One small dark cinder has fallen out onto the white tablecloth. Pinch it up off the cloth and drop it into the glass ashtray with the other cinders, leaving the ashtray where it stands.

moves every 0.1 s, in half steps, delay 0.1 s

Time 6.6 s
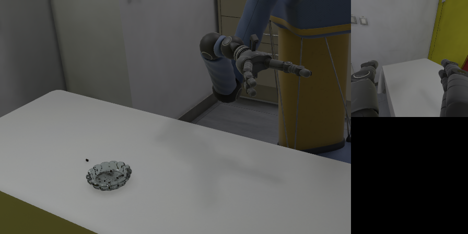C526 R562662617541508409409500459152t500408677i515590678m485590678e535734770

R501496503
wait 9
R503498502
Re509494508
Re515488514
R501498503e519480519
Re521478523
Re522474521
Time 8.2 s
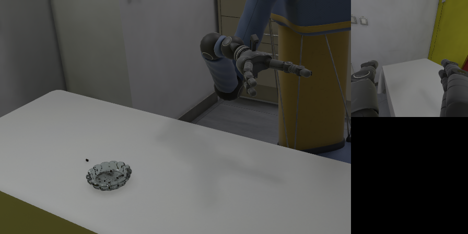C526 R562662617541508409409500459152t500408677i515590678m485590678e538732772

R503496502e520476520
Re516478515
Re511484512
hold
hold
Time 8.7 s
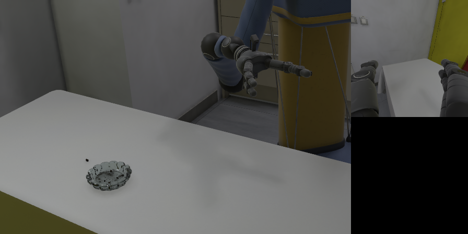C526 R562662617541507409409499459152t500408677i515590678m485590678e543726777

hold
hold
hold
R488496507501500503500t500504500i500496500m500496500
R473498511502502504500t500512500i500488500m500488500
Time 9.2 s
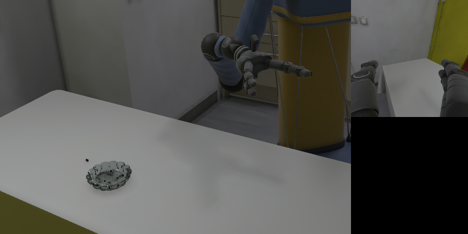C526 R562662617541508409409499459152t500408677i515590678m485590678e543726777

R454500515506502506500
R439502520509504508500t500510499i500490499m500490499
R417504525511506512500t500507499i500490499m500490499
R405506529513506516500t500506500i500489500m500489500
R397506531515506517500t500506500i500488500m500488500e412448526
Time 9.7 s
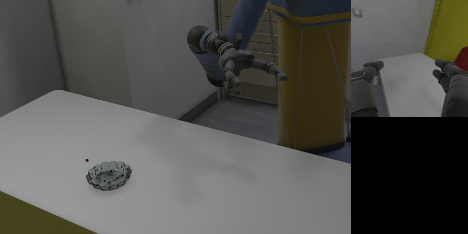C526 R545664622537517409408495462125t500424676i515572678m485572678e531721781

R394506531517508518500t500507500i500488500m500488500e414444525
R392508530519508519500t500508500i500488500m500488500e413442524
R392510530520510520500t500508500i500488500m500488500e412440521
R392510530520510520500t500508500i500488500m500488500
R394508531520510520500t500509500i500488496m500488496
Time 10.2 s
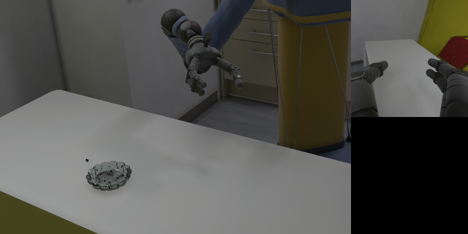C526 R517668630526536411407485467096t500435677i515554678m485554678e508707788

R392508530522510521500t500509500i500488490m500488490
R393510528521510523500t500510500i500487483m500487483
R393512526521510523500t500509500i500489486m500489486
R393516526522510524500t500512493i500496492m500496492
R394516524524510522500t500512488i500497498m500497498
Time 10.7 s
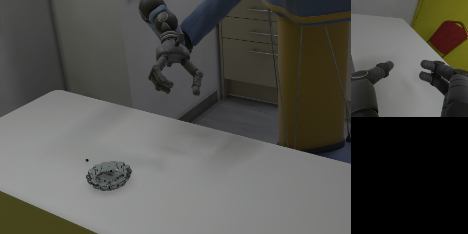C526 R487672637510555417408473471061t500450676i515533661m485533661e490691793

R394516524522510521500t500512485i500497500m500497500
R395518522522510521500t500511490i500499500m500499500
R393522521521512523500t500505500i500496499m500496499
R394524519521512523500t500496503i500499500m500499500
R394526517519510522500t500500497
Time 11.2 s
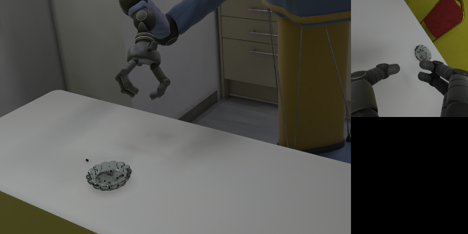C526 R459678642492570429412461472042t500466663i515530660m485530660e477675794

R396530513519508519500t500502494
R396536509519510519500t500504496
R402542503517510518500t500503499i500496499m500496499
R413546498515508517500t500501500i500501500m500501500
R432546491512506515500i500501500m500501500
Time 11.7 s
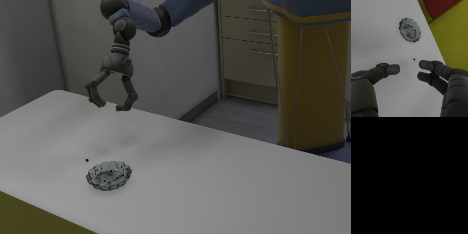C526 R431688644476578442417452471038t500468659i515529660m485529660e471665792

R451540487508506513500
R471532486505504508500
R486522489504502505500
R496510495
hold
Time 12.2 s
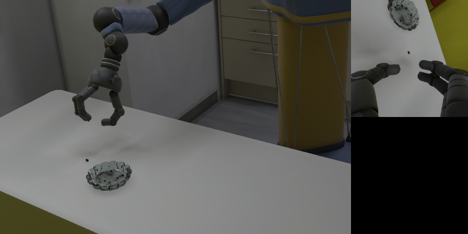C526 R421697640468579448420448470040t500468659i515530660m485530660e469661789

hold
hold
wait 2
R504494501
hold
R503492502
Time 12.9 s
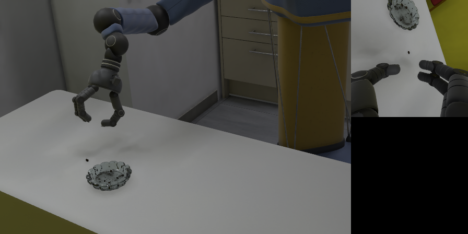C526 R421697640468579448420448470040t500468659i515530660m485530660e469662788

Re499496502
hold
hold
R502500494504500498500t500508500i500493500m500493500
R499500483508500495500t500503500i500499500m500499500
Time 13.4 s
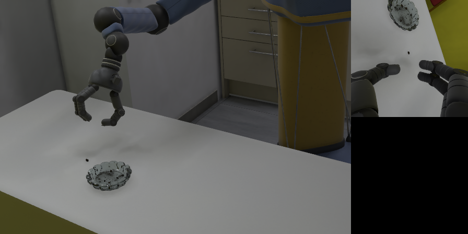C526 R421697640468579448420448470040t500468659i515530660m485530660e469661789

R498502470513498492500t500504498i500497499m500497499e474444440
R496504462518498490500t500501500i500497500m500497500e464412427
R495504463519498489500t500508500i500495500m500495500e466402420
R496502469519498489500t500503501
R499502473518498488500t500503500i500495500m500495500
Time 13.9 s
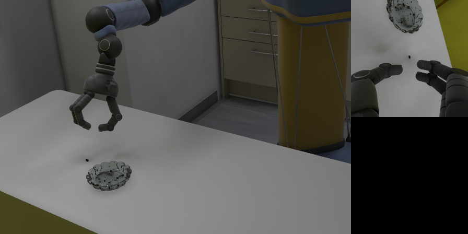C526 R420699632474587458417458464028t500474658i515525660m485525660e462645774

R498500477515498491500t500502500i500495500m500495500
R497500486512498493500
R498498492508498495500t500500499i500499500m500499500e498460458
R500498493508498495500t500505497i500495498m500495498
R501498491508498495500t500500499i500499500m500499500e505474460
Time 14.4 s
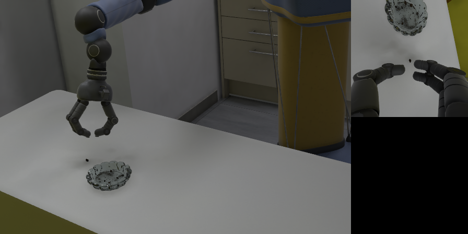C526 R419701627482593469415469458018t500478658i515519660m485519660e460629759

R503502492508500495500t500504499i500496499m500496499e507480457
R499500494507500497500t500499502i500502501m500502501e508486462
R496498495505500496500e512502460
R499500494505500496500e516518453
R504500491507498497500e521522447
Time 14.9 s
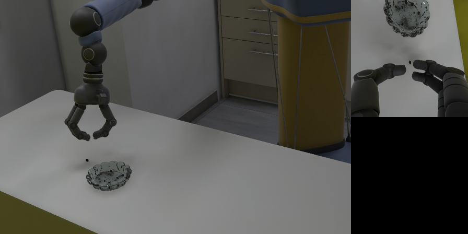C526 R418702625485596475414475456015t500480658i515517659m485517659e461622751

R504504491508498495500e522516448
R503504492507500497500e519508448
R502504494507500497500e519504453
R502500494507498497500e520500451
R502500494507498497500e520498451
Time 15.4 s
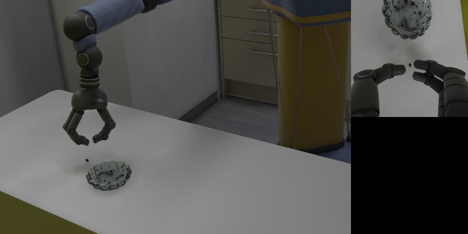C526 R418704622489598481413481454016t500480659i515518660m485518660e464624740

R505504492507500497500e521494449
R505508492507500497500e521490447
R503502492507500497500e522484445
R499496494505500496500e521480447
R496496495505500496500e524480444
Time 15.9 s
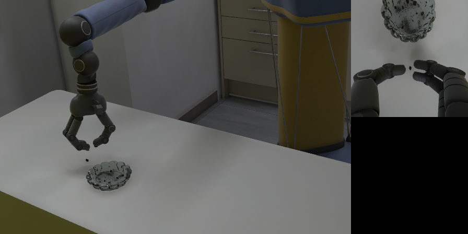C526 R418707620493599487413488452016t500480659i515518660m485518660e468620730

R499504494507498497500e530482439
R502506494507498497500e533482431
R501508496509500497500e546484422
R502510497509500497500e554486413
R503508495507498497500e557486408
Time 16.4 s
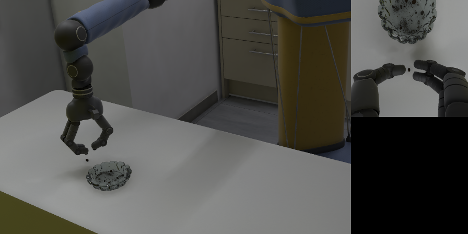C526 R417709618497600494413494451016t500480659i515518660m485518660e474614717

R507518500508498495500e575490396
R507518504508500495500e596494381
R502496501504500501500e594496385
R499478502e570498422
R509486508
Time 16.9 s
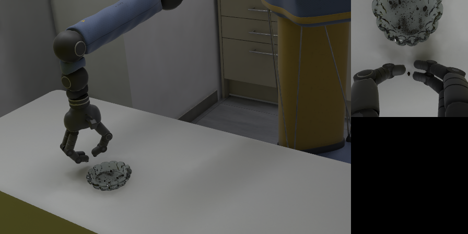C526 R416713616501600500413501450016t500480659i515518660m485518660e489610695

hold
R510498514
hold
R513498513e496510507
R512500515e482510520
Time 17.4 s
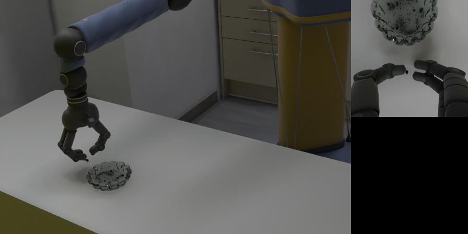C526 R416712616501600500413500450016t500480659i515518660m485518660e494609691

R510502518e474510529
R509504520
R508504517
R509504515
R509504515
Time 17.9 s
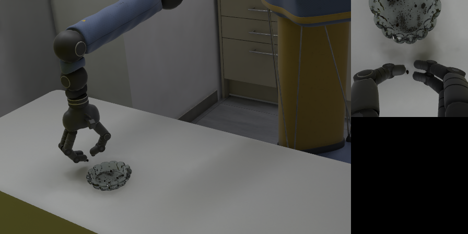C526 R416714617500600500413500450016t500480659i515518660m485518660e488610698

R508504517e491504513
R509506515e495504511
R507504519e504508501
R506504513
R506506513
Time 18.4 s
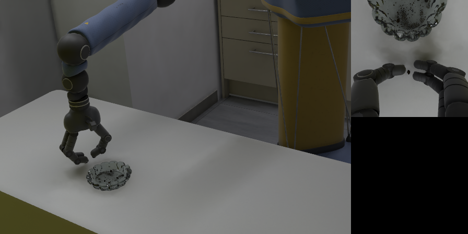C526 R416716619500600500413500450016t500480659i515518660m485518660e482609704

R506506513
R505504515e507506497
R505504515
R504504512
R503506509
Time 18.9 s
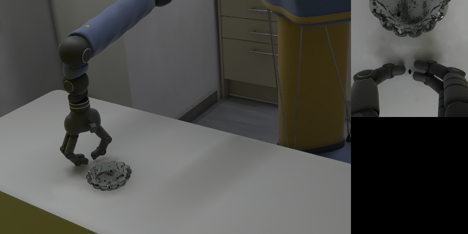C526 R415719621500600500413500450016t500480659i515518660m485518660e480609706

R502506511
R502506511
R504504512
R505504510
R502504511
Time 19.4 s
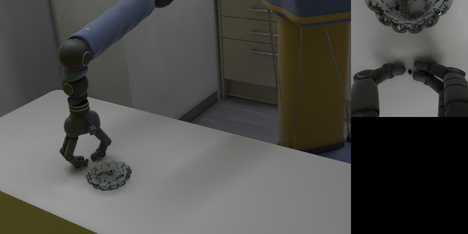C526 R415721622500600500413500450016t500480658i515518660m485518660e480610707

R506494506
Ri500500501m500500501
R507494504
hold
hold
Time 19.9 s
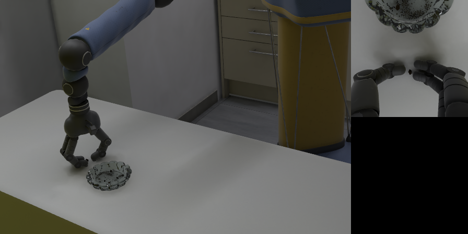C526 R415721622500600500413500450016t500480659i515518660m485519660e480610707

R506496506
hold
R504492505
R504488505
R504490505
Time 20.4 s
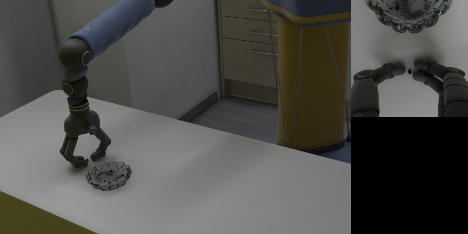C526 R414721622500600500413500450016t500480659i515519660m485519660e481610706

R504496505
R506502506e525512473
R507502507
hold
hold
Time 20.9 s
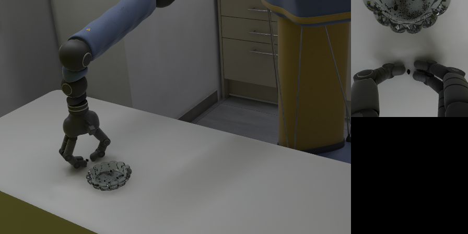C526 R414721622500600500413500450016t500480659i515519660m485519660e481610705

hold
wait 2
R510496511
hold
hold
R507496507
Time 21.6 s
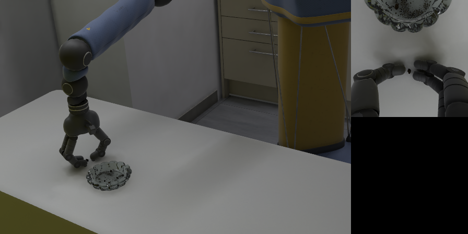C526 R414721622500600500413500450016t500480659i515519660m485519660e480609707

hold
hold
R506492506
R504490505
R505492503
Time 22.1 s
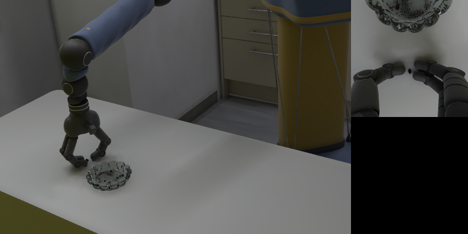C526 R414721622500600500413500450016t500480659i515519660m485519660e480609707

hold
R507500504
R506502506
hold
hold
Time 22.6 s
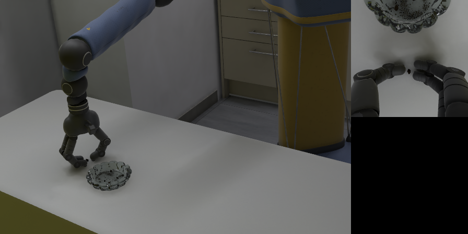C526 R414721622500600500413500450016t500480659i515519660m485519660e481610706

hold
R507496507
R507498507t500505500i500495500m500495500
hold
Rt500505500i500495500m500495500
Rt500504500i500495500m500495500
Rt500503500i500495500m500495500
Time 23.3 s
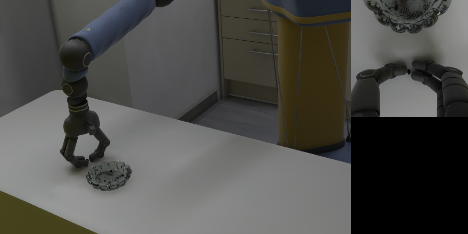C526 R414721622500600500413500450007t500484659i515514660m485514660e481610706

Rt500503500i500495500m500495500
Rt500504500i500495500m500495500
Rt500504500i500495500m500495500
Rt500499500i500495500m500499500
Rt500501499i500499499m500499499
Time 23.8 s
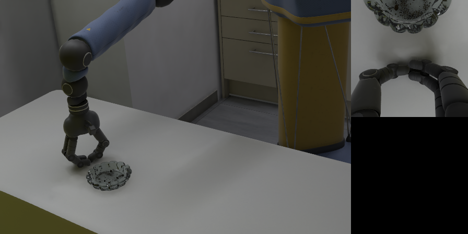C526 R414721622500600500413500450000t500488659i515507660m485508661e481610706

Rt500503498i500499499m500497499
hold
hold
Rm500498499
hold
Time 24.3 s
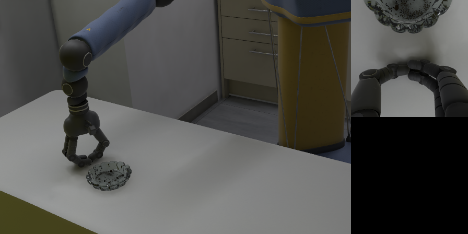C526 R414721622500600500413500450000t500488659i515505660m485507660e481610706

R506492506
R506486506
R506478506
R507474507
R507472507
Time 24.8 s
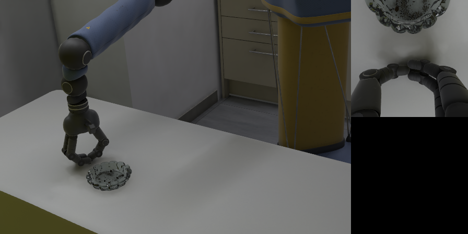C526 R414719622500600500413500450000t500489659i515505660m485507660e480609706

R505472508
hold
R506490506
hold
hold
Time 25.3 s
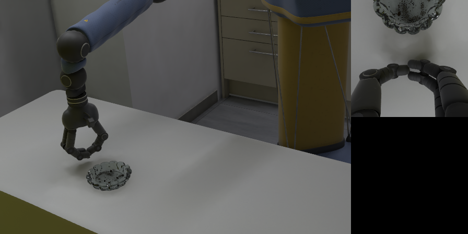C526 R414715622500600500413500450000t500489659i515505660m485507660e479606708

hold
hold
hold
R504496505
hold
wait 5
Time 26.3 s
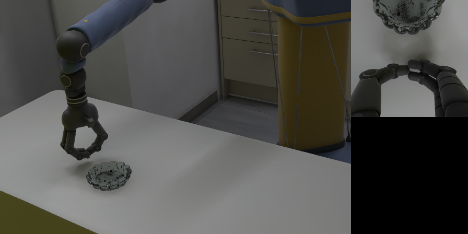C526 R414715622500600500413500450000t500489659i515505660m485507660e479606707

Re525522473
R508494505
R508492505497504501500
R508482503493508500500e491510511
R507472500489510498500e486506525
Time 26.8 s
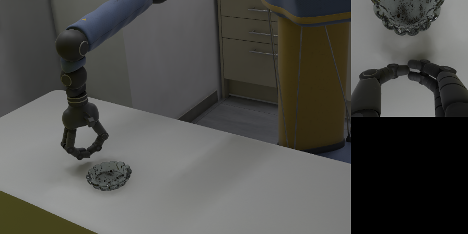C526 R414714621500600499413499452000t500489659i515505660m485507660e478607709

R513468494487514498500
R517466485482518498500
R520464480478522497500
R524468475476526496500
R526470471476528496500
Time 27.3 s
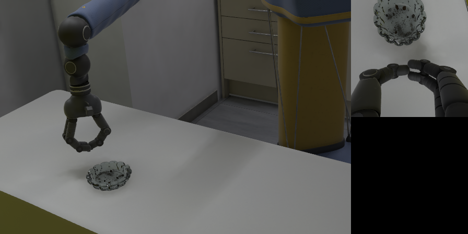C526 R418706617500599484406494466000t500489659i515505660m485507660e469605725

R526476467473528497500
R525482469473528497500
R525486469473526497500
R524488470476522496500
R516492482483514496500
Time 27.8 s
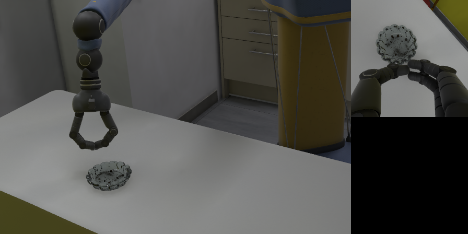C526 R424702608495593465401492492000t500489659i515505660m485507660e462603740

R509496494491508499500
R504496498496504499500
R506496499496502499500
R506496499496502499500
R506498499496504499500
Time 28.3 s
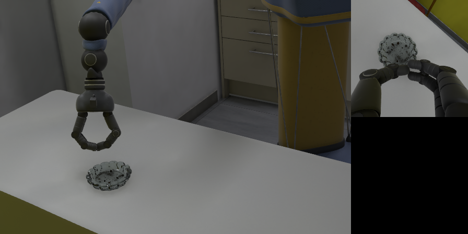C526 R425701605494591459400492499000t500489659i515505660m485507660e460602744

R505496496496504499500
R507496497
R508496495497502501500
R510496495496504499500e502516489
R510496495e504524493
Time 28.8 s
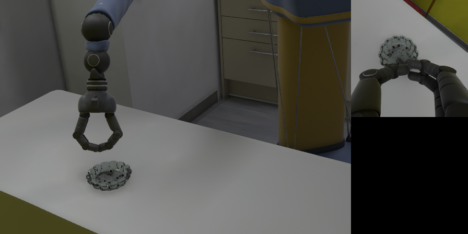C526 R426702604493590457400493501000t500489659i515505660m485507660e460602745

R507498497497502501500e504528493
R504498498496504499500e502526497
Re503526499
R502496501496504499500e502524501
R502496501497504501500e504526498
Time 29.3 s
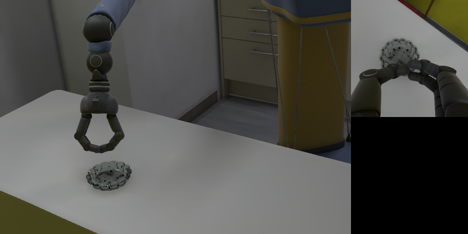C526 R428702602492589454400493505000t500489659i515505660m485507660e459606746

R509496494496504499500e505534496
R515496488496504499500e508546495
R514498490496504499500e509554494
R507500497496506499500e508552503
R498500503494506501500e506550506
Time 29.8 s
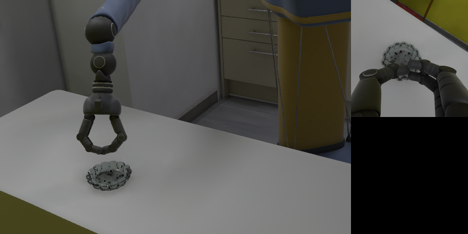C526 R430702599491587452401494509000t500489659i515505660m485507660e460613747

R497498505494506501500e506546506
R502498501496506499500
R505498496496506499500e508534495
R506496494496506499500e508538498
R507498497494506501500e507538500
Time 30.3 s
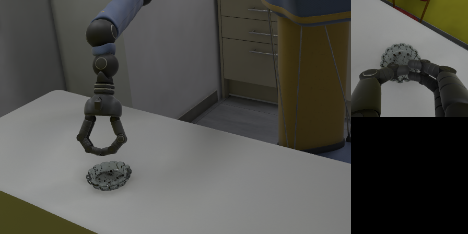C526 R430702599488585449401495514000t500489659i515505660m485507660e460620750

R509500494493508500500e510546499
R515508484487514498500e518580505
R521518478482518498500e528610509
R518524480484518499500e532608506
R514520485486516500500e530590505
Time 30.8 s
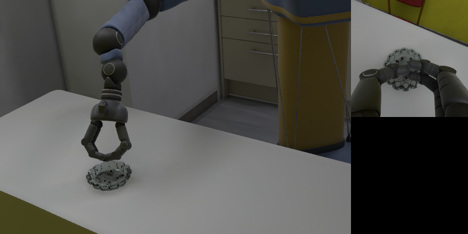C526 R433705594483580442403498525000t500489659i515505660m485507660e463635752

R511516490490512501500e526568505
R507510497493508500500e521548501
Re513526499
hold
hold
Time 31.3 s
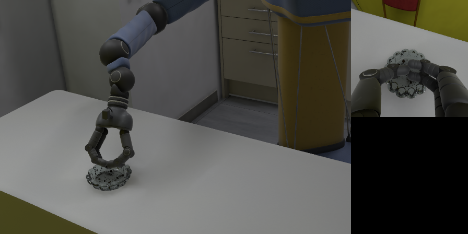C526 R434709592479576439406500533000t500489659i515505660m485507660e468649754

hold
hold
R502496501
R501496498
hold
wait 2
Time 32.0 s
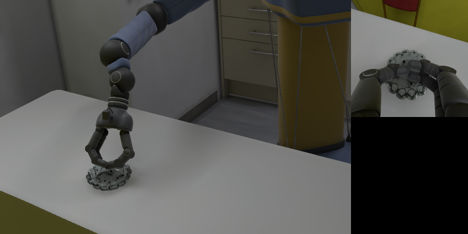C526 R434709591479576439405500533000t500489659i515505660m485507660e468650754

Rt500502499m500499500
Rt500501500
Rt500499500i500501500m500501500
Rt500497500i500503500m500503500
Rt500496500i500504500m500504500
Rt500494500i500508500m500506500
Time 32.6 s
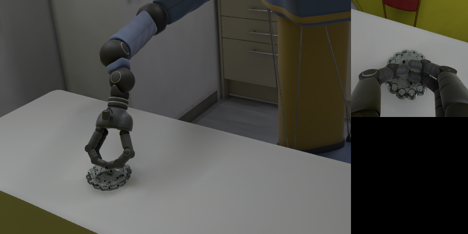C526 R434709591479576439405500533000t500487659i515507660m485509660e468650754

Rt500492499i500512500m500510500
Rt500495499
hold
hold
hold
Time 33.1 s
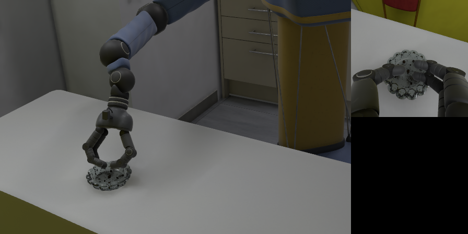C526 R434709591479576439405500533017t500480658i515519660m485519660e468650754

hold
R501492503t500495500i500505500m500505500
R502484504t500489501i500511501m500511500e506510494
R503472507t500489500e509518494
R505458510t500493501i500507500e512524496
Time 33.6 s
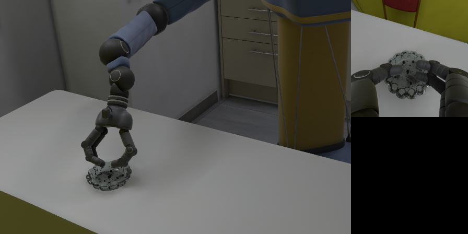C526 R434707592479576439405500533031t500472659i515526660m485526660e468650754

R508440517t500498500i500502500m500502500e516530498
R514428530t500494503i500509505m500509505e524548499
R518424545t500490511i500517518m500517518e535566497
R519426558t500482517i500518516m500518516e537568498
R522432562e521540509
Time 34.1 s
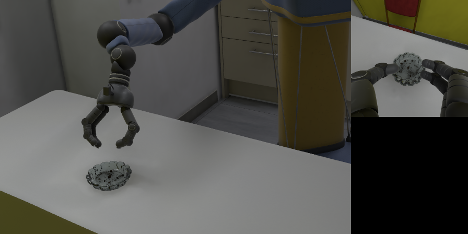C526 R436691599479576438405500532060t500460667i515543673m485543673e473660755

R521446556i500505502m500505502e504514517
R517458547i500502501m500502501e505512510
R513472535t500500499e515524495
R512482522t500499499e519526486
Re512514489
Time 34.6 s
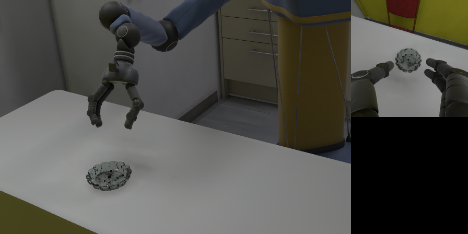C526 R440681611478576438405500533079t500449677i515551678m485551678e477668758

hold
hold
hold
hold
hold
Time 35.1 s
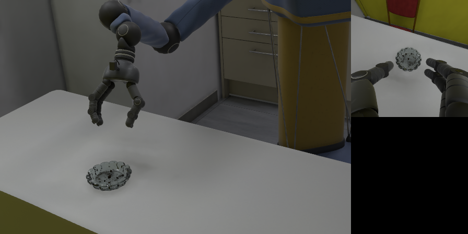C526 R441681612479576439405500533080t500448676i515551678m485551678e478670757

hold
hold
hold
hold
hold
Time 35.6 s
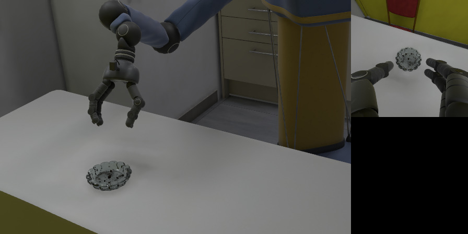C526 R441681612479576439405500533080t500448676i515551678m485551678e478670756

hold
hold
hold
hold
hold
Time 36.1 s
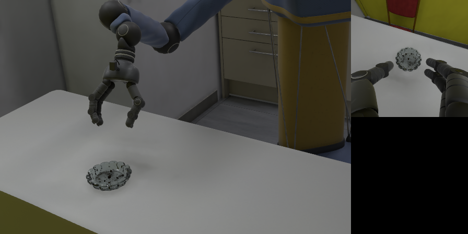C526 R441681612479576439405500533080t500448676i515551678m485551678e478670756

hold
hold
hold
hold
hold
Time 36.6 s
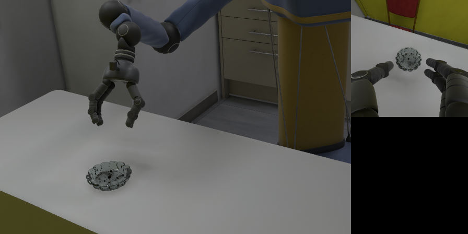C526 R441681612479576439405500533080t500448676i515551678m485551678e478670756

hold
hold
hold
hold
hold
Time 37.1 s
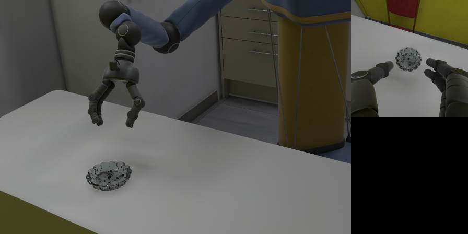C526 R441681612479576439405500533080t500448676i515551678m485551678e478670756

hold
hold
hold
hold
hold
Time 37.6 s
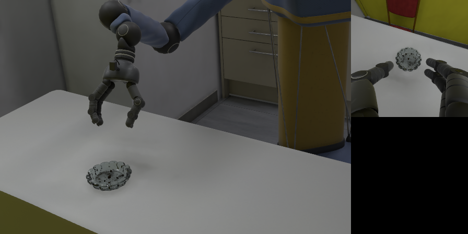C526 R441681612479576439405500533080t500448676i515551678m485551678e478670756

hold
hold
hold
hold
hold
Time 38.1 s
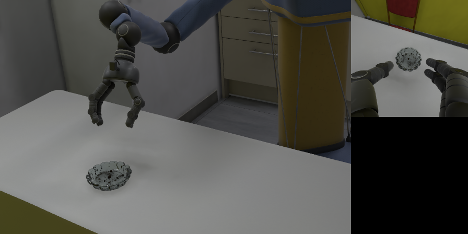C526 R441681612479576439405500533080t500448676i515551678m485551678e478670756

hold
hold
hold
hold
hold
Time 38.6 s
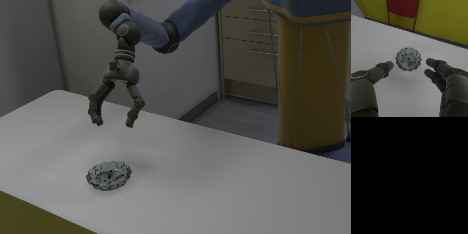C526 R441681612479576439405500533080t500448676i515551678m485551678e478670756

done
